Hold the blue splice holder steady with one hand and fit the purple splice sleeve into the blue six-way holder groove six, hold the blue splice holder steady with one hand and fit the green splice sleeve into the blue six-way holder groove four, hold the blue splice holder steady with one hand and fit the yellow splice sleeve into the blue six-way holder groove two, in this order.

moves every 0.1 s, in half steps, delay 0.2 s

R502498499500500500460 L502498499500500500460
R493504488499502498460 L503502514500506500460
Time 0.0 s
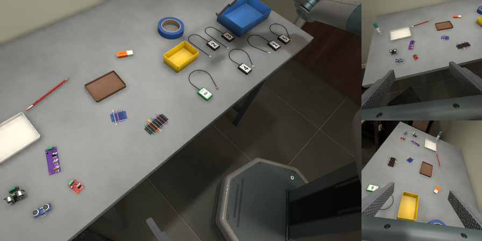C560 R526610425433558454432476569128e636626455 L482616253454562563580498560128e570597150

R479516467499506496460 L502510533498514501460
R460530442496510495460 L504520561498524501474
R445542420495514493460 L504528582498532501500
R437548409495518493489e432542462 L505534595498538501500
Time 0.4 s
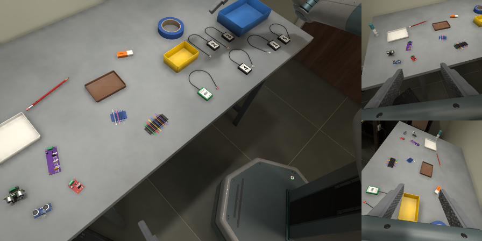C560 R524612421433559455433477570068e635626455 L483617256458563565583499555074e568599152

R434550403495518493500e424548454 L505534601496542501500
R434552403493518494500e421550447 L505534601496542501500
R435552405493518492500e419548441 L507534600496542501500
R436556407493518492500 L507534596496540501500
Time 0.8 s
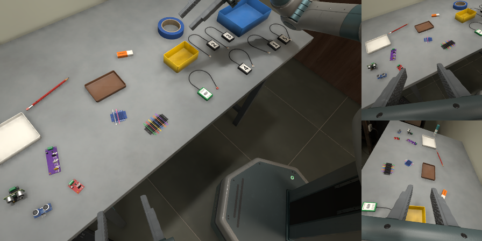C560 R513621406432561460439483578042e624632449 L483624273473564572594500535072e556610163

R436556407495518493500 L507534590496538501500
R438560406495516493500 L507534583496534501500
R438560408495516493500 L506530577498530501500
R438562408495516493500 L507530572498530501500
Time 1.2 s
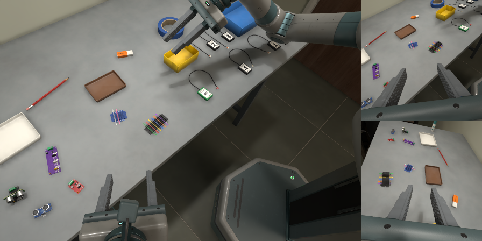C560 R501632389431563465447489584042e611641438 L483630290491565575599501511072e544617179

R439564410495516493500 L505530569498528501500
R439564410495514493500e444544406 L505532569496528501500
R439566410495514493500 L505532569496528501500
R439566416496514495500 L505532567496528501500
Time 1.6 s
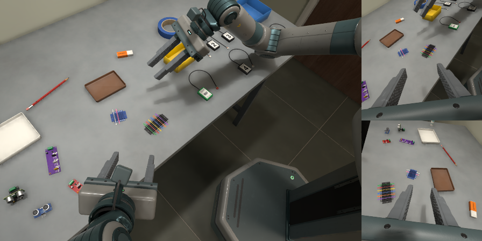C560 R489643373431565470455494589042e599648424 L484636302505566575600501492072e535621192

R441566424496514495500 L504530565498528501500
R440566440497512497500 L504530561498526501500
R442564456497508497500 L506528554498522501500
R445558470497506499500 L504524548499518503500
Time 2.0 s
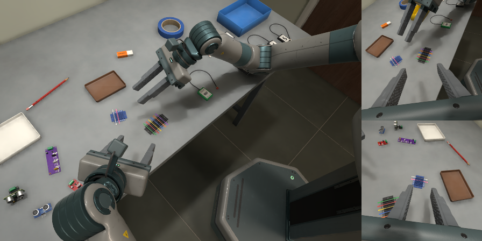C560 R478655358431567474463498593042e591654408 L484642314518568571597501475072e529622206

R452558476497504499500 L503522540498516501500
R466544479499504498500 L500516528498512501500
R500498500500500500500 L500496489500496500500
hold
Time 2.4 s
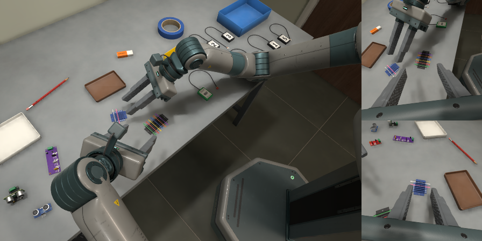C560 R470662354431568475466499594042e587656400 L485646323526568568593501463072e525623217

L499490481
L498496501
R502498499
R500500500 L500498504
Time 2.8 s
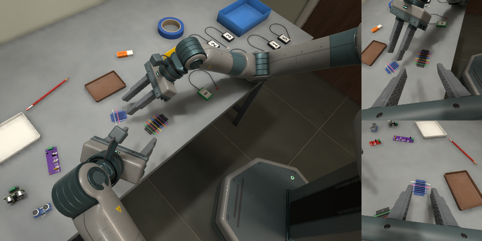C560 R470663354431568476466499594042e587656400 L485646320524568569594501466072e526623215

Re497490514
Re496484523
Re496482527
R504494500 L506494500
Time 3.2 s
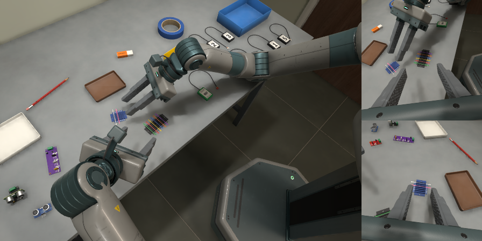C560 R470663354431568475466499594042e586655401 L484646320524568569594501466072e526623216

R505496502 L506496500
R504498500
R502500499 L502500499
R502498499e496494506
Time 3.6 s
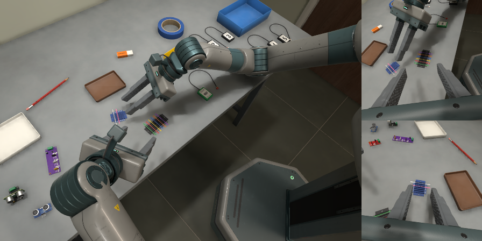C560 R470663355431568476466499594042e586653404 L485646321524568569594501466072e526623215

Re492476529
Re490458551
Re486444563
Re484440564 L503498501
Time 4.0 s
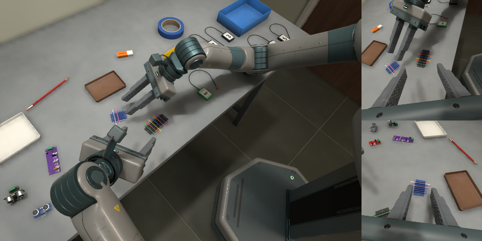C560 R470663355431568476466499594042e586652406 L485646321524568569594501466072e526623215

Re483436560
Re483434556
Re482430552
Re481430546
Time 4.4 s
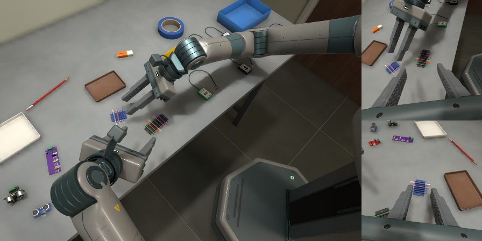C560 R470663355430568476466499594042e584642417 L485646321524568569594501466072e526623215

Re483436539
R503498501
hold
hold
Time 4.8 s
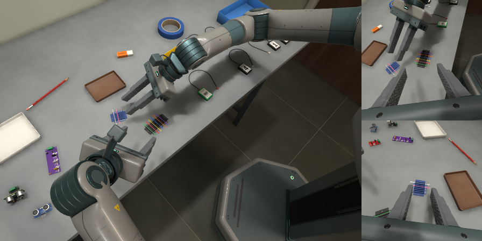C560 R470663355430568476466499594042e581630426 L485646321524568569594501466072e526623215

hold
R495512493
R487526488499502498500e488508481
R483536485e486512475
R484534487e487512477
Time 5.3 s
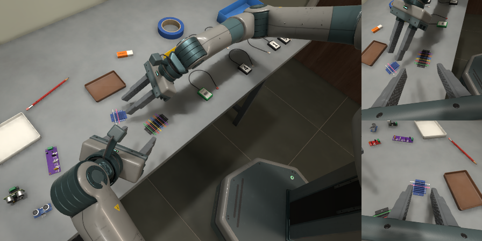C560 R470663355431568476466499594042e580628427 L485646321524568569594501466072e526623215

R490528491
R496522495
R501512497
hold
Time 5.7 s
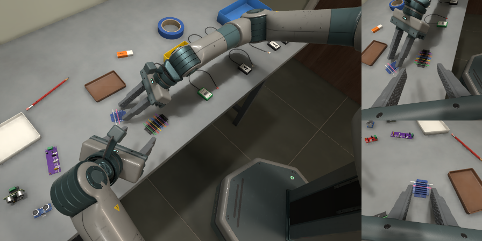C560 R467669352431568476467500594042e578631423 L485646321524568569594501466072e526623215

hold
hold
R502500499500500500484
hold
hold
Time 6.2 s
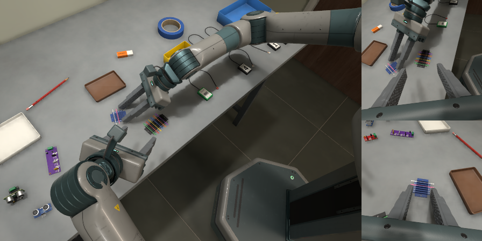C560 R467671352431568476467500594042e578632423 L485646321524568569594501466072e526623215

hold
hold
R502500499500500500496
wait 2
R502498499500492500500
R501498497500482500500
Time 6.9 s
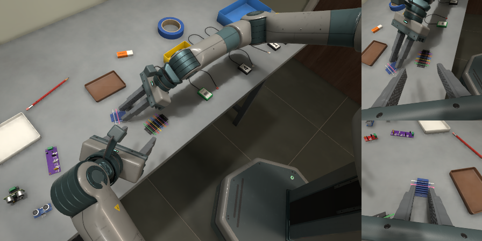C560 R467671352431568476467500594030e579632423 L485646321524568569594501466072e526623215

R501496497500470500500
R502496495501462497500
R502496495500456500500
R502496495500456500500
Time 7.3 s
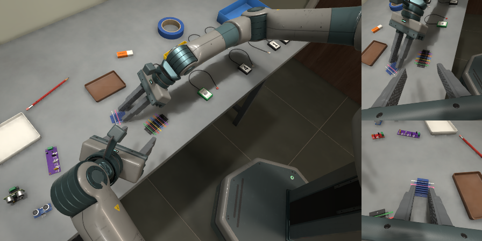C560 R467671351434568468456500590030e578629425 L485646321524568569594501466072e526623215

R502496495500456500500
R502496493500456500500
R502496493500456500500
R502496493500456500500
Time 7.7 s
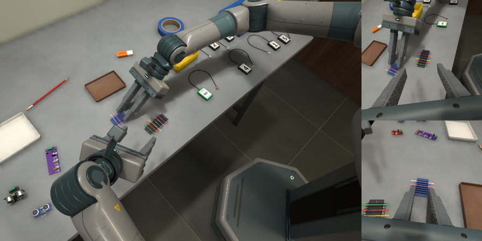C560 R467671351446569452434500575029e576622428 L485646321524568569594501466072e526623215

R503496492500456500500
R503498492500454500500
R503498492500456500500
R501498491500458500500
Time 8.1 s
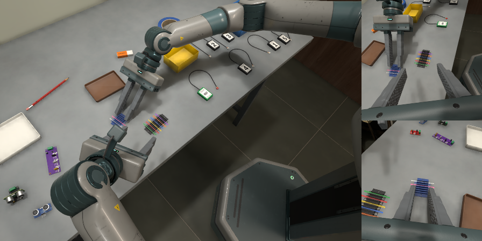C560 R467671350461569439416500554029e572620425 L485646321524568569594501466072e526623215

R502498493501464502500
R502500493501472502500
R503500497500482500500
R504500499500492500500
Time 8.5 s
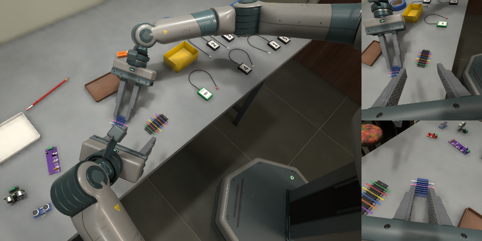C560 R466671348477568431405500532029e566619417 L485646321524568569594501466072e526623215

hold
hold
R502500499500500500511
hold
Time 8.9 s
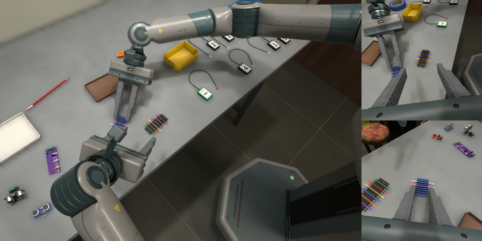C560 R467671348480568429404500527029e563618414 L485646321524568569594501466072e526623215

hold
hold
R503496501 L503500503500502500500
R509482507 L508510516500508500500
R521464515 L516520535498516501500
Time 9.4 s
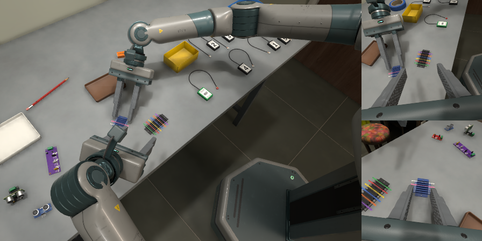C560 R467671348481568429404500527040e563618414 L485646321524568569594501466072e526623215

R554452522502502499500 L525532553498524501500
R587452526502502499460 L530536561496528501500
R616466522502502499500 L532540565496530501500
R627478513502502499500 L531540563496530501500
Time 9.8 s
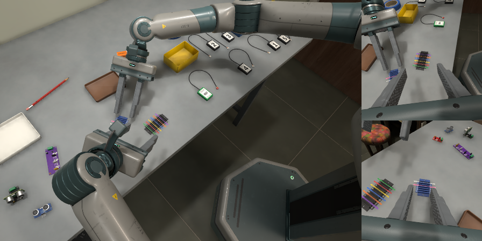C560 R469668349480568430404500527040e566617419 L486648324529568567592501460072e524623221

R626492498502502499500 L529540564496530501500
R613500486504502499500e567498557 L531542563496528501500
R578508474e537500529 L535544562498522501500
R537512464 L538544558499516503500
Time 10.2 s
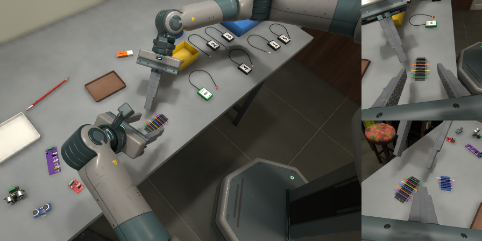C560 R490662353478570432404499529000e582616436 L492656337542570558581500442072e522623237

R501514459 L539540549
R482512460499500498500 L537534539
R483506472 L524522523500500500500
L515510511
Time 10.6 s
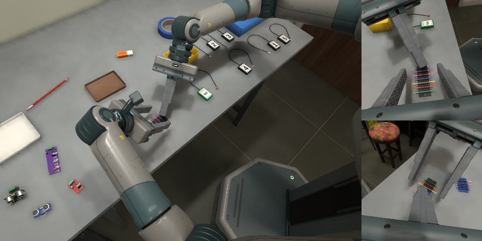C560 R499664348478571433405499530000e586617439 L498664348548571552574500433072e522624249

R499498496 L505500502
hold
hold
hold
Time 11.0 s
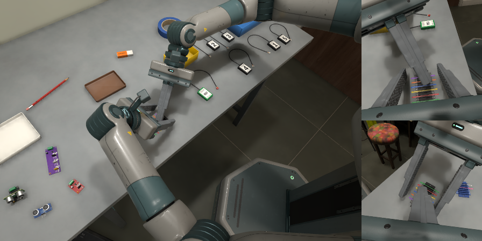C560 R497665345479571433405500530000e583617437 L501667351548571552574500433072e523626251

hold
R503498497
R503496497 L502496495
hold
L503496497
R501498497
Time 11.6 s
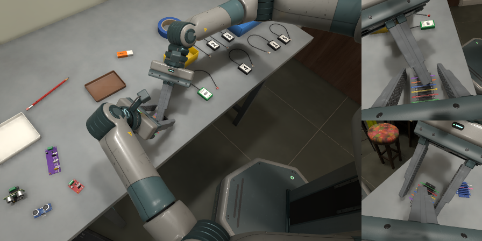C560 R497665345479571432405500530000e583617437 L501667351548571552574500433072e523626250

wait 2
R501510497 L500506500
R499522496 L500516500
R499528496 L500522500
R499524498 L500520500
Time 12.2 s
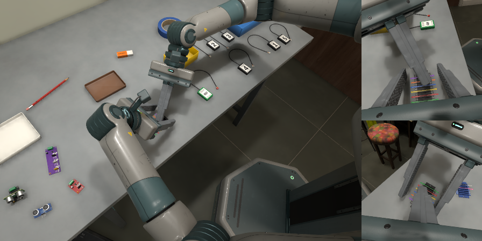C560 R497665344479571433405500530000e583618436 L501667351548571552574500433072e523626250

R502516499 L501512497
hold
hold
hold
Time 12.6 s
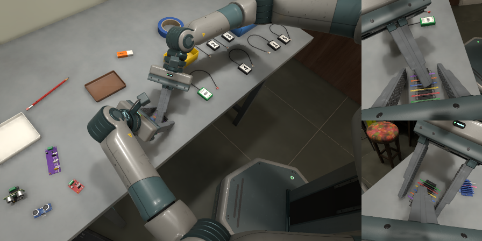C560 R497670344479571432405500530000e583620435 L500671351548570552574500433072e524628251

L501500497498502501483
hold
hold
L502500499500500500500
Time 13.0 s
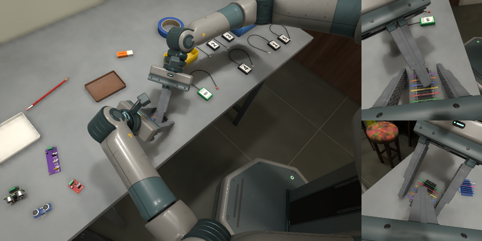C560 R497670344479570432405500530000e583620435 L500671351548571552574500432059e524628251

hold
L502500499500500500496
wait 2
L502496499
L502492499
L502488499
L502484499
L504482500
R504500499 L505482502
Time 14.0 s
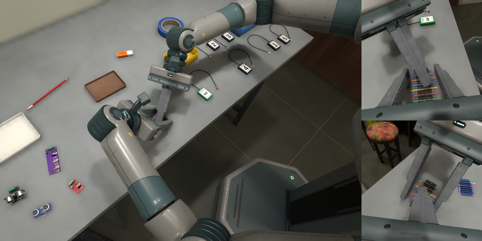C560 R497670344479570432405500530000e583620435 L500671351548571552574500432059e524627251

R504484500 L504486500
R505466502 L499484496500498500500
R502456516498500501500 L478480481500492500500
R496460527494498502500 L451476463500486500500
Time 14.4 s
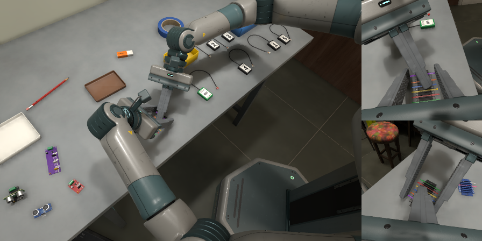C560 R497669344479571432405500530000e583620435 L501668352548571552574500432059e523626251

R474470534491498504500 L422478453502476499500
R447478529487498505540 L403482454502470499500
R417488517486498503540 L391490463500464500500
R396494502484498504536 L391494474501462502500
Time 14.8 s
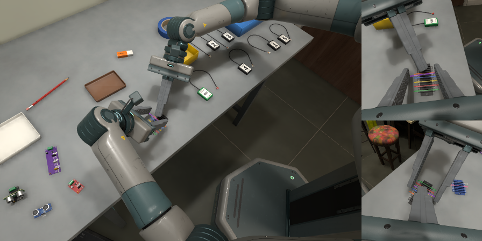C560 R496663348478569430404500529000e584617438 L494665347544571555578500438059e522624247

R389506492485498506500 L398504486499462503500
R396518487487500505500 L410510490501462502500
R418528487490500506500 L435514498500468500500
R444530489493500505500 L459516499501476502500
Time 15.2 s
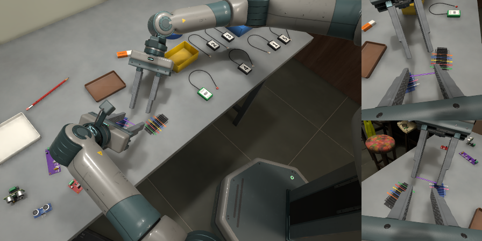C560 R479662350479561424404501528042e575620428 L474664342531570564590500457059e520620245

R471522492 L481512501499486503500
R490512497
R499502498
R503500501500502500500
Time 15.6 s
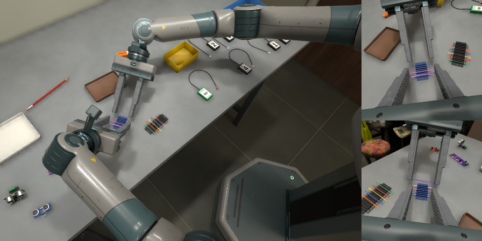C560 R467667349478556420404500527042e566622416 L465667342520571568596500471059e520621245

hold
R502498499
hold
R502496499 L504498500
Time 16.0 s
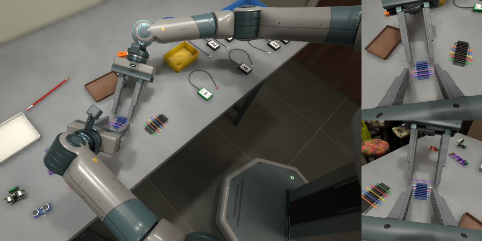C560 R467667348477556420404500528042e566622416 L464667341519571568596500472059e520621244

L505498502
hold
hold
hold
R503506501
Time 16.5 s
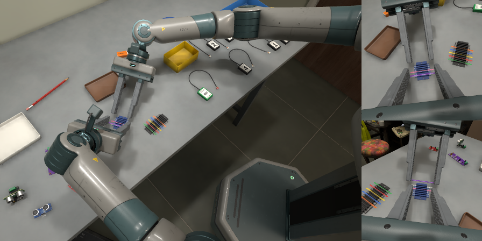C560 R467667348477556420404500528042e566622416 L465667342519571568596500472059e520621245

R503514503
R505518502
R503514501
R502508499
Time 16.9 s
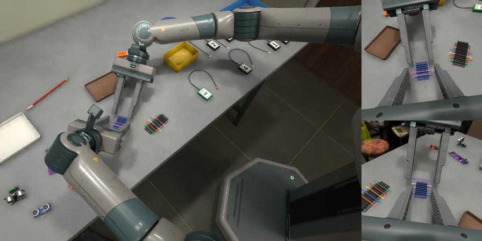C560 R467668349477556420404500528042e566622415 L465667342519571568596500472059e520621245

hold
hold
R504498499500498500484
hold
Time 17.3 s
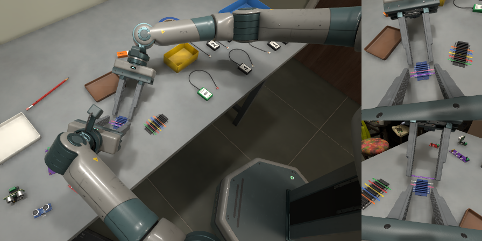C560 R467671349477556420404500528042e567623415 L465667342519571568596500472059e520621245

hold
R501498497500500500500
R501498497500500500496 L503498501
L506500510
L509502524
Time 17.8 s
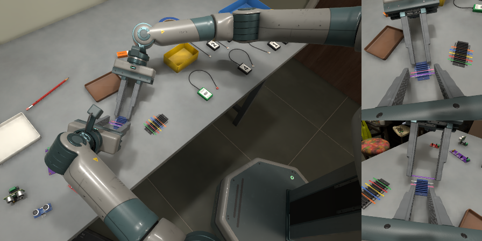C560 R467671349478556420404500527029e566623414 L465667342519571568596500472059e520621245

L512506532
L511506534501498497500
L511506528
L508506521
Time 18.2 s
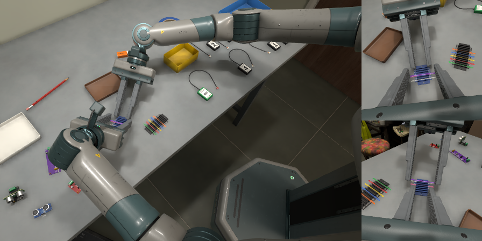C560 R467671349478556420404500527029e566623414 L466668345519571568596500472059e520621247

hold
hold
hold
L504498499
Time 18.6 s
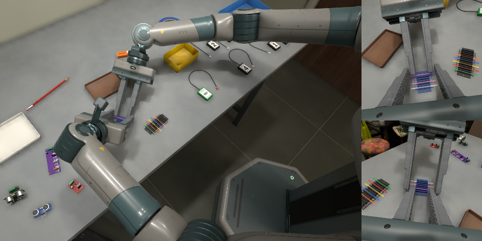C560 R467671349478556420404500527029e566623414 L467669349520570568596499473059e521622250

L504500499501498502500
L502504499
L501506497
L501508497
L502510499
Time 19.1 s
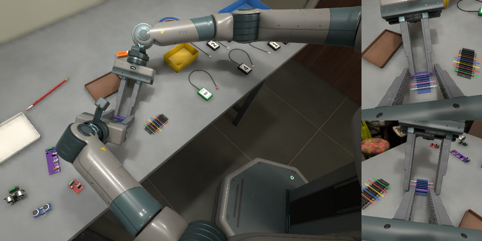C560 R467671349478556420404500527029e566623414 L467670350519570569596500474059e521622249

hold
hold
L504502499
L504500499
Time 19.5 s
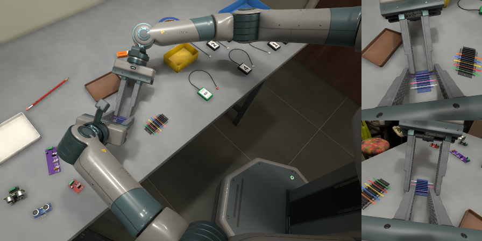C560 R467671349478556420404500527029e566623414 L467671349519570569597500474059e521623250

hold
hold
L502500499498500501513
hold
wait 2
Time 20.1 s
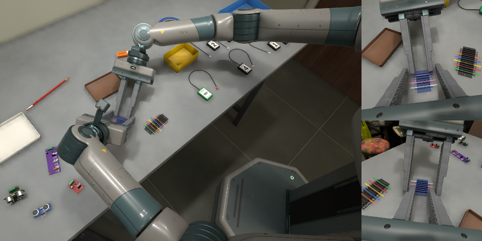C560 R467671349478556420404500527029e566623414 L467671349518570569597500474072e521623250

R502498499500500500511
hold
hold
hold
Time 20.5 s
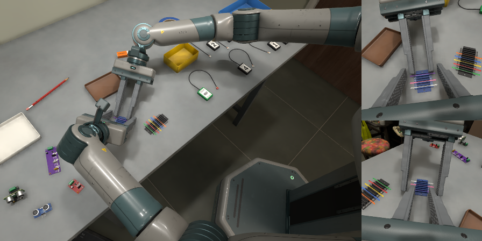C560 R467671349478556420404500527040e566623414 L467671349518571568597500474072e521623250

R504496500 L504498499
R507480506 L503482492500502500500
R513462512502502499500 L506466483500506500500e495490498
R536446514506502500500 L517454467500516500500
R563446508512502498500 L536458456500528500500
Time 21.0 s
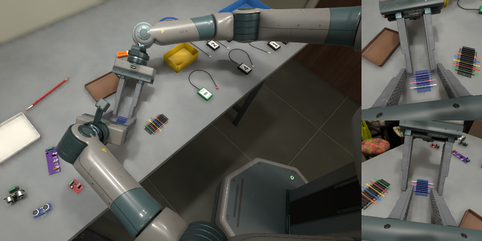C560 R467669349478556420404500527040e566623415 L467670349519571568596500473072e521623249

R590462493516500496500 L561472453500538500500
R600482476517500493460 L579484461500544500500
R598500460515502494500 L590500471500546500500
R584508450515502494500 L589508485500544500500
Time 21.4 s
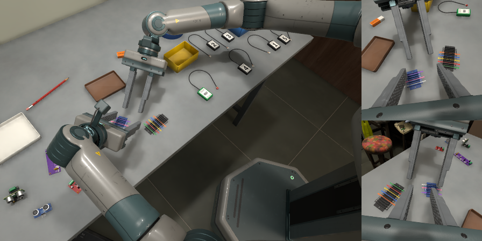C560 R476662351477561424404499528040e573619426 L472664343528571565592500461072e520621245

R560516449513500495500 L579518499500536500500
R534518455509500496500 L562518510500528500500
R514516471506500498500 L538516509500518500500
hold
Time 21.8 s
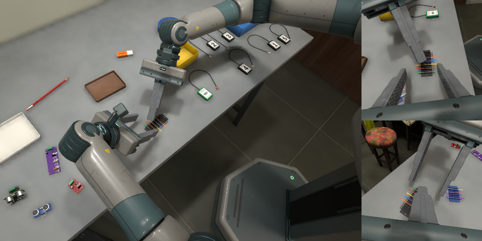C560 R491663342478569431405500530000e579618433 L488665340544571555577501437072e521622244

R502500495
hold
hold
hold
hold
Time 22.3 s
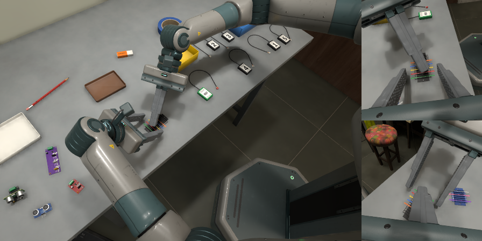C560 R492665340479570432405500530000e578618432 L491667341547571552574501432072e521623247

hold
L501498497
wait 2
R501512497 L502506499499500498500
R501524497502500499500 L502516499
R503530497 L503520501
R501526497 L502520499
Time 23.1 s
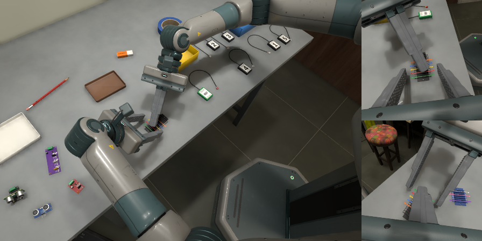C560 R492666340479570432404500530000e578618432 L491668341548571552574500432072e521623247

hold
R502506499
hold
hold
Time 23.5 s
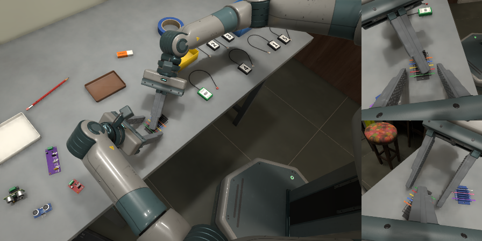C560 R492669339479571432404500530000e578620431 L491671341548571552574500432072e522624248

hold
L501500497500500500483
hold
hold
hold
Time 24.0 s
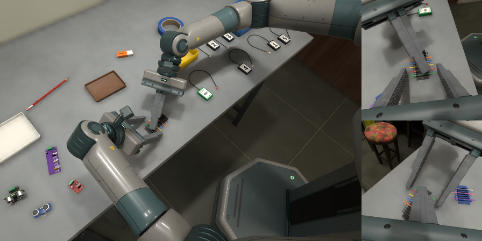C560 R492670339479571432404500530000e578620431 L491671341548571552574500432059e522624248

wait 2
L502496499
L502492499
L502488499
L502486499
L499482496
R503500501 L498480494
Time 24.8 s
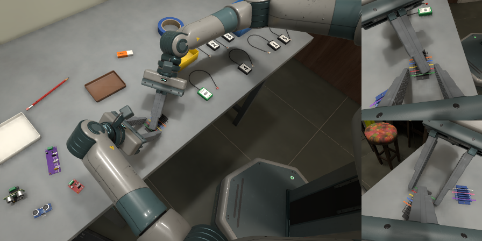C560 R492670339479570432404500530000e578620431 L491671341548571552574500432059e522624248

R503484503 L495484491500498500500
R501466508500500500500 L490482491500496500500
R487452522494498502500 L469476486500484500500
R469452536489498504500 L443472481502472499500
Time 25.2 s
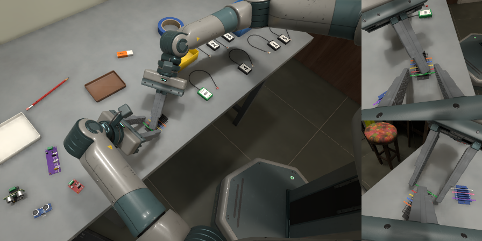C560 R492669339479571432405500530000e578620431 L491668340548571552574500432059e521623247

R440468538484496504500 L420478486502460499500
R414484532483496505540 L409488497500456500500
R399500522483496505540 L411500509500454500500
R401512517485496506536 L420506514500456500500
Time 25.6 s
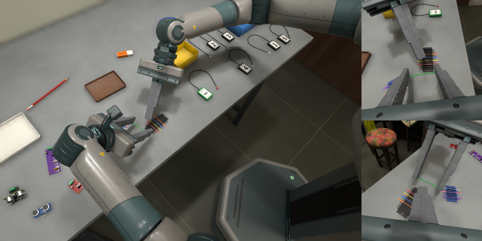C560 R487662345479567429404500529000e578618432 L482664338540570559583500444059e520621243

R424526508487498505500 L441514514501462502500
R449532501491500504500 L462516513501470502500
R473526498494500502500 L482512509
L495506504
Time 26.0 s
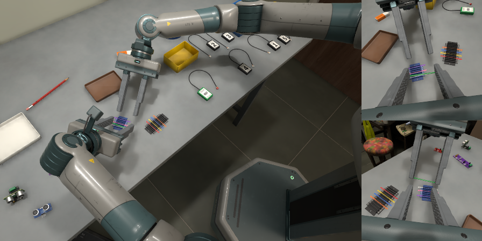C560 R470664348480559421403501525042e568620419 L467665340524570567594499467059e520620244

hold
hold
hold
hold
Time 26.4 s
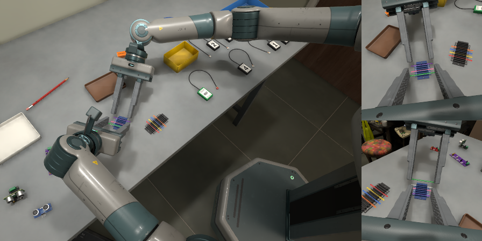C560 R466667348480556420403501525042e565621414 L465667341519570569597500474059e521621243

hold
hold
hold
R504498499 L502496499
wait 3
R503506501499502503500
R503514503
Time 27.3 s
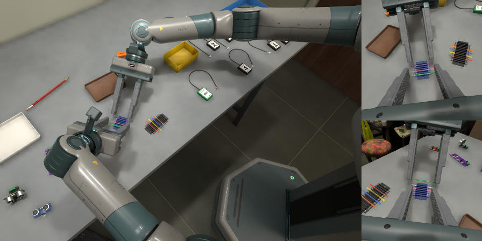C560 R467667348479556420403500525042e565621414 L464667341519570569597500474059e521621243

R503518503
R501514502
hold
hold
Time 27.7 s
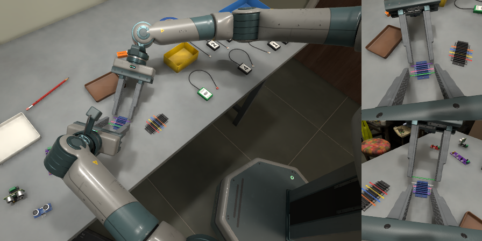C560 R467670349478556420403500526042e566623414 L465667341519570569597500474059e521621243

hold
R503500497500500500484
hold
hold
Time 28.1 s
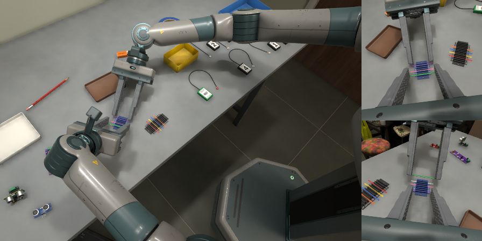C560 R467671349478556420403500526042e566623414 L465667341519570569597500474059e521621243

hold
R502500499 L503500501
R502500499500500500496 L506504515
L510510526498498501500
L512512530
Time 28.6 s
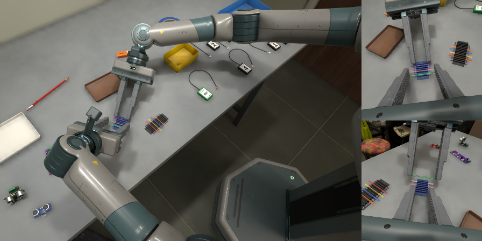C560 R467671349478555420403500526029e566623414 L465667341519570569597500474059e521621243

L509510524
L506504515
hold
hold
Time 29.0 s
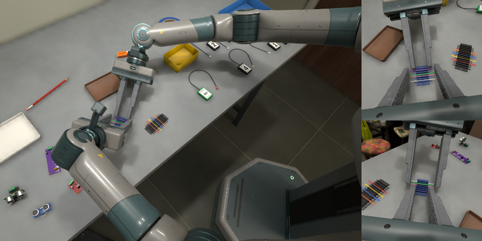C560 R467671349478555419403500526029e566623413 L466669346518571568597500475059e521622246

hold
L501498497501504502500
L500498496501506502500
L501502497500506500500
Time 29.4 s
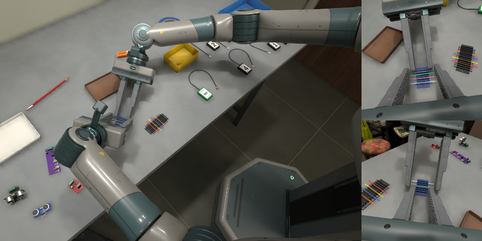C560 R467671349478555419403500526029e566623413 L466669347518571568597500475059e521622247

L501506497
L502508499
L502508499
hold
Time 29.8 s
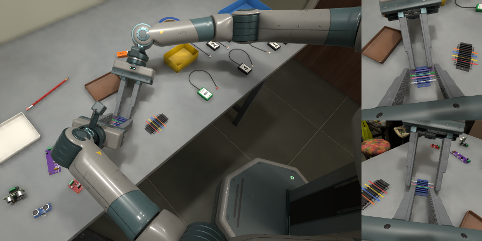C560 R467671349478555419403500526029e566623413 L466670346520571568596500472059e521622249

hold
hold
L502502499
hold
L502500499
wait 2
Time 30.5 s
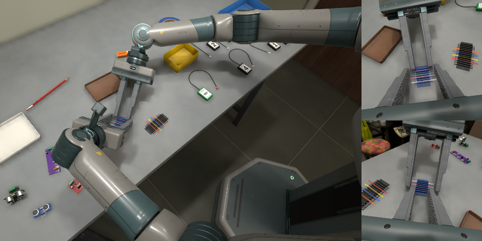C560 R467671349478555419403500526029e566623413 L466671346520571568596500472059e521622249

L502500499500500500513
hold
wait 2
R502500499502500499511
hold
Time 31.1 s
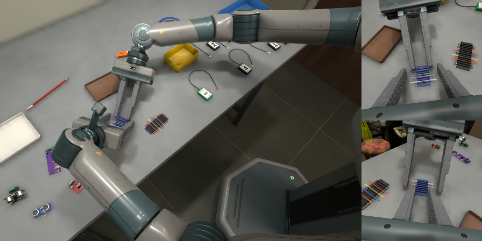C560 R467671349478555420403500526029e566623413 L466671346520571568596500472071e521622249

hold
hold
R503490503 L502490495
R508472510 L502474489500502500500
R527452513504502500500 L514460482500510500500
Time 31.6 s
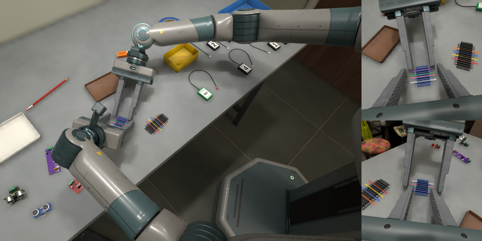C560 R467671349478556420403500526040e566623413 L466671346520571568596500472072e521622249

R556442512510502498500 L536454475501522502500e493488494
R588452506514504497500 L566464476501534502500
R613472497515504494500 L590478482500542500500
R618492484515502494460e563482574 L604494492500544500500
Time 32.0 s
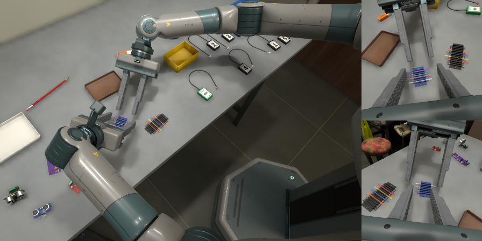C560 R472663351478559422404499527040e569621421 L469665343525571566593500464072e520620247

R608506473517502493500 L608504503501542497500
R582512468515502494500 L599514511501538497500
R553518464511502496500 L579520516501530497500
R528518472507500497500 L551516516500520500500
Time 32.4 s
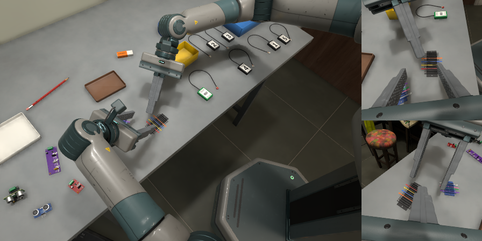C560 R491662348477567430405499530000e581617435 L487664342541571558581501442072e521622245

L528510511
L510502505500504500500
R503498497
hold
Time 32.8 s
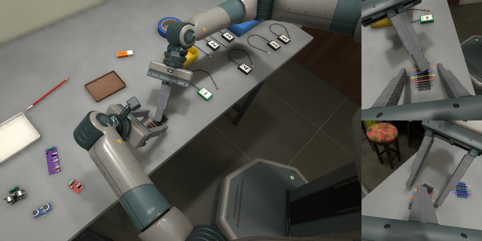C560 R496665344478571433405499530000e582617436 L495667345547571553574500433072e522625248

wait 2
R501512497 L502506499
R501524497499500498500 L502516499
R501530497 L504522499
R501524497 L501520497
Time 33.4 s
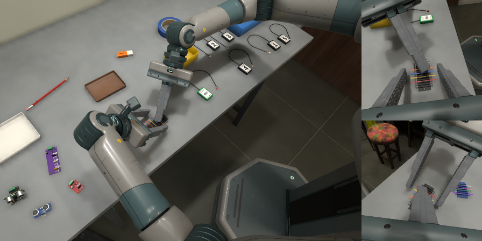C560 R496665344478571433405499530000e582617436 L495667345548571552574500433072e522625248

R501514497
L502504499
hold
hold
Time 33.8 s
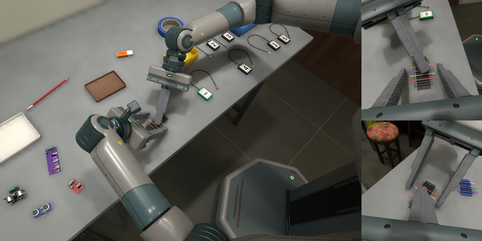C560 R496669344479570432405500530000e582619435 L495671345548571552574500433072e523626249

L502500499500500500483
hold
hold
hold
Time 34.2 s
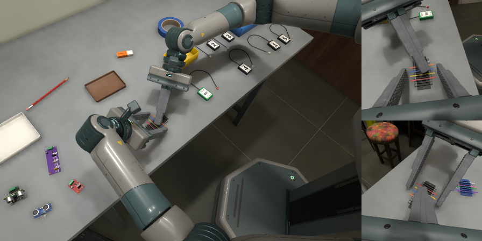C560 R496669344479570432405500530000e582619435 L495671345548571552574500433059e523626249

hold
L502500499500500500496
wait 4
L502496499
L502492499
L502488499
L502484499
L500482496
R504502499 L498482494
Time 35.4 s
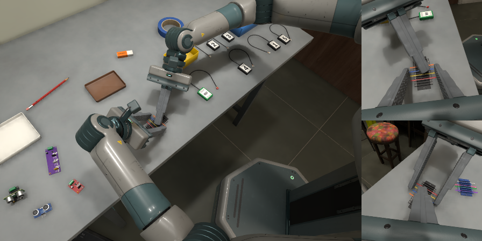C560 R496669344479570432405500530000e582619435 L495671345548571552574500433059e523626249

R503486501 L495486491500498500500
R500466504500500500500 L489482489500496500500
R483452517494500502500 L462476480500486500500
R461452526491498504500 L433470470500472500500
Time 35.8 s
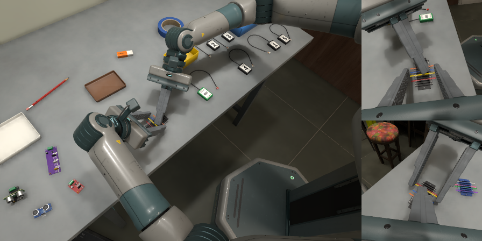C560 R496669344479570432405501530000e582619435 L495668345548571552574500433059e522625248

R427468526485498506500 L406476472500462500500
R397482516483498507540 L394488481500456500500
R386502506483498505540 L394502492501456502500
R390516500484498504532 L405508498501458502500
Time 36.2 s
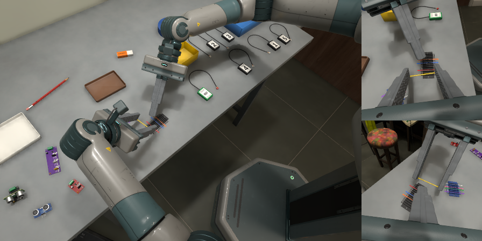C560 R490662348478567429404500529000e580617435 L485664341540571558582500443059e521622244

R414526495487500505500 L431514503501464502500
R441532493491500505500 L455516505499472503500
R470526495495502504500 L480512504
L494504502
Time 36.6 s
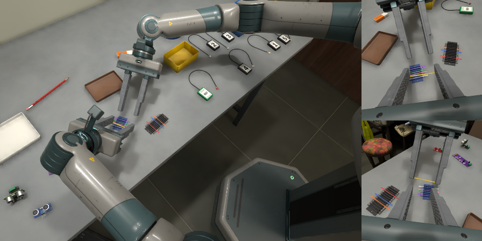C560 R471664348478558421404501527042e569620420 L467665340525570567594499466059e520620245

L501500502500498500500
hold
hold
R503506501
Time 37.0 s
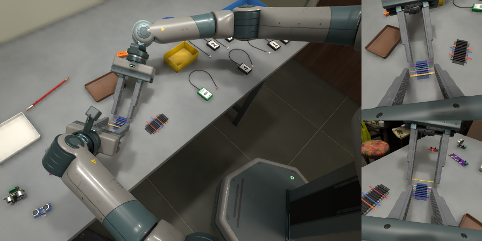C560 R467667348477556420404500528042e566622415 L464667341520571568596500472059e520621244

R503514503 L503498497
R503518501
R502516499
hold
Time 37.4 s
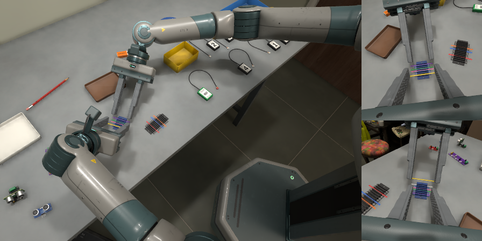C560 R467668348477556420404500528042e566622415 L464667341520571568596500472059e520621244

R502504499
hold
R502500499501500502485
hold
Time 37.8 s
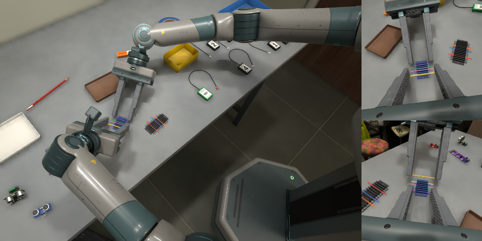C560 R467671348477556420404500528041e566623415 L464667341520571568596500472059e520621244

hold
hold
R502500499500500500496 L503498501
L503504507
L506510515
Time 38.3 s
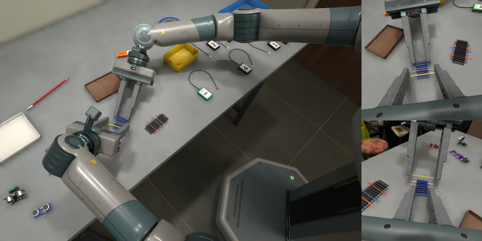C560 R466671348476556420404499528029e567623415 L464667341520571568596500472059e520621244

L507514517
L508510514
L505504509
hold
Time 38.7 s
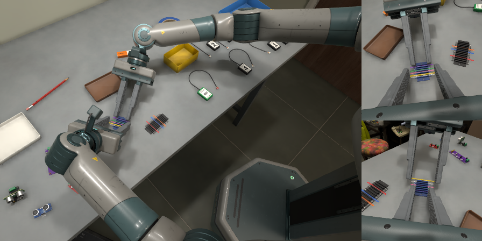C560 R466671348477555420404500528029e566623414 L465669343520571568596500472059e520621246

hold
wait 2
L503500497
L503504497
L501506497
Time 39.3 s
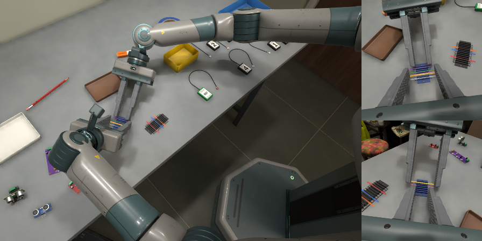C560 R466671348477555420404500528029e566623414 L465669344520571568596500472059e521621247

L502508499
L502508499
L502508499
R502500499502500499500 L502506499500500500500
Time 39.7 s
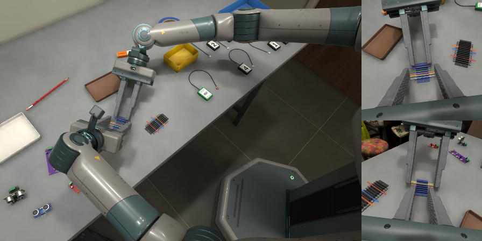C560 R466671348477556420404500528029e566623414 L465670344520571568596500472059e521622247

hold
hold
L504500499
hold
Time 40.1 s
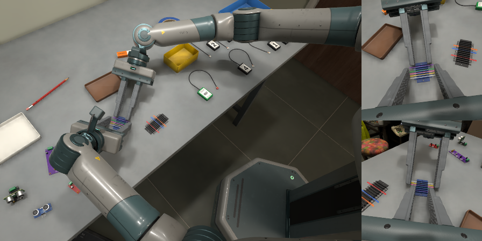C560 R466671348477556420404500528029e566623414 L465671344520570568596500473059e521622247

hold
hold
L502500499500500500513
hold
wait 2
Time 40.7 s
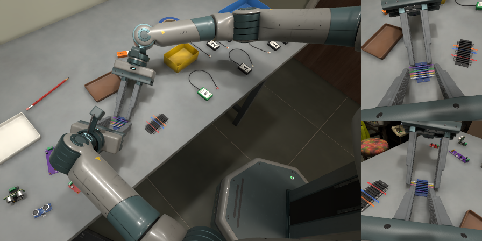C560 R466671348477556420404500528029e566623414 L465671344519570568596500473064e521622247

L502490493
L499470486500498500500
L498444468500494500500e497494465
L499418447500486500500
L501410425500480500500
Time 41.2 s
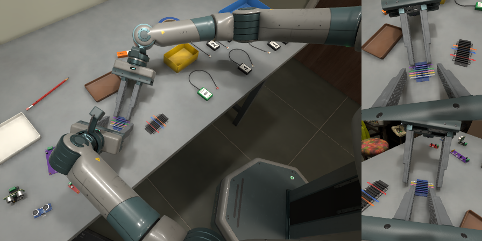C560 R466671348477556420404500528029e566623414 L465670343519570568596500473072e521622246

L503408409500476500500
L505418408500476500528
L506434421500480500500
L504454445502488499500
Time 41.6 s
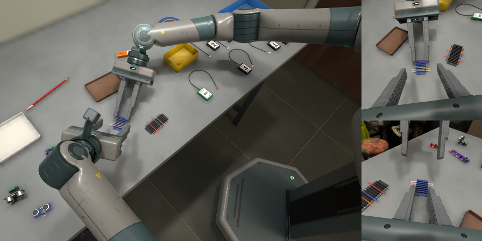C560 R466671348477556420404500528029e566623415 L465655332511571570599500484072e521621230

L504476471501494497500
hold
hold
hold
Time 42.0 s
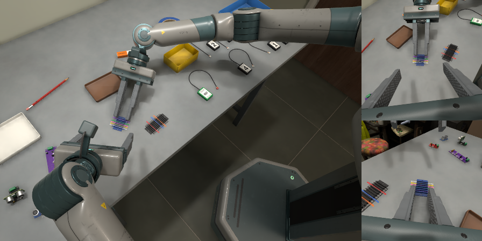C560 R466671348477556421404500528029e566623415 L465646320504571571600501493100e523619217

hold
hold
R503498501500510500500
R503498503500520500500
R505496507500532500500
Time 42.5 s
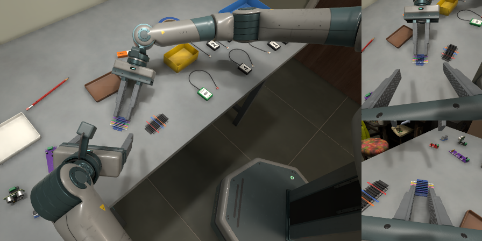C560 R466671348477556421404500528029e566623415 L465646320505571571600500493100e523619217

R505496509500540500500
R505496509500544500500
R505496507500546500500
R504496505500546500500
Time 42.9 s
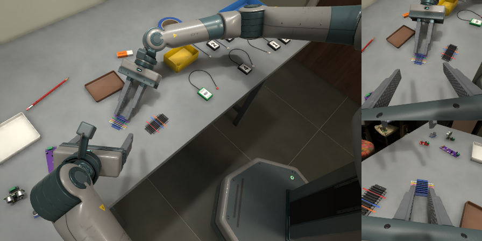C560 R467671349461557427412500547029e573625422 L465646320505570571600500493100e523619217

R506496504498546501500
R506496504498544501500
R506498504498542501500
R506498504500544500500
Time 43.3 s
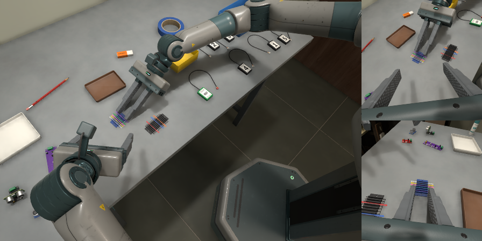C560 R467671351443557441428500570029e580624430 L465646320505570571600500493100e523619217

R503498503500544500500
R501498504501540502500
R498500507499532503500
R500500506501522502500
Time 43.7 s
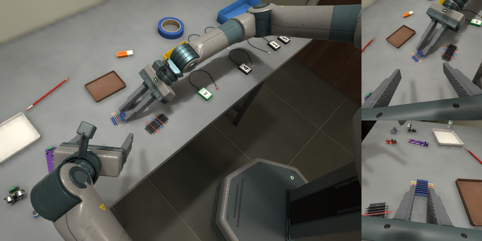C560 R468670351431557455446500584029e584629430 L465646320505571571600500493100e523619217

hold
R500500500500504500500
hold
hold
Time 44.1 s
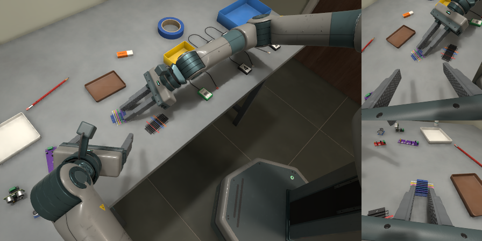C560 R468671352424556467459499591029e587637426 L465646320505571571600500493100e523619217

R502500499500500500511
hold
hold
hold
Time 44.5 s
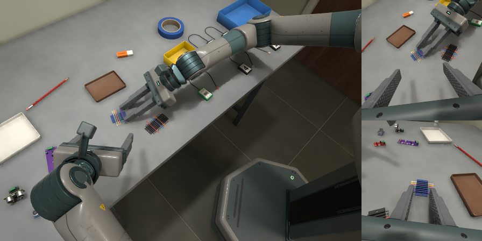C560 R468671352424556466459500591040e587637426 L465646320505571571600500493100e523619217

R501496502
R506482504
R514464509502498499500
R522438517503492497500
R528420528505488492500
R530406538506482487500e485398562
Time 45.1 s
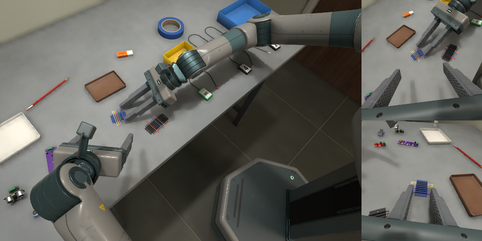C560 R468668353424556466459500591040e587636427 L465646320505571571600500493100e523619217

R530402544509478484540e487388561
R526414544507478484540
R522430534506480487540
R515458522503486492527
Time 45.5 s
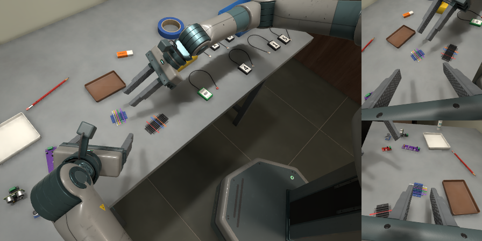C560 R473654359431562462451499587042e586621437 L465646320505571571600500493100e523619217

hold
R503494501501498497500
R502498499
hold
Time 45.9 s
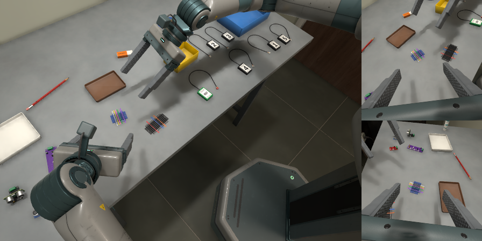C560 R475645363438566458443500582100e585611442 L465646320505571571600500493100e523619217

hold
hold
hold
hold
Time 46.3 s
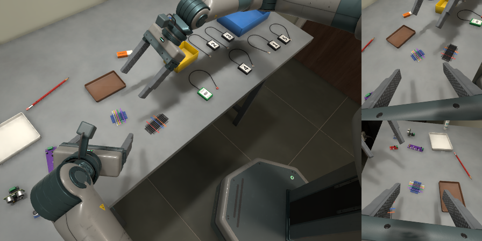C560 R475645363439567458443500582100e585611441 L465646320505571571600500493100e523619217

hold
hold
hold
hold
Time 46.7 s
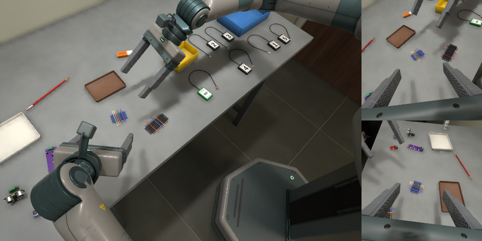C560 R475645363439567458443500582100e585611441 L465646320505571571600500493100e523619217

hold
hold
hold
hold
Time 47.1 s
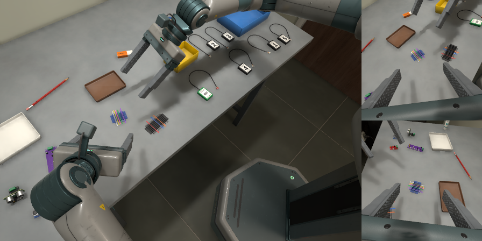C560 R475645363439567458443500582100e585611441 L465646320505571571600500493100e523619217

done
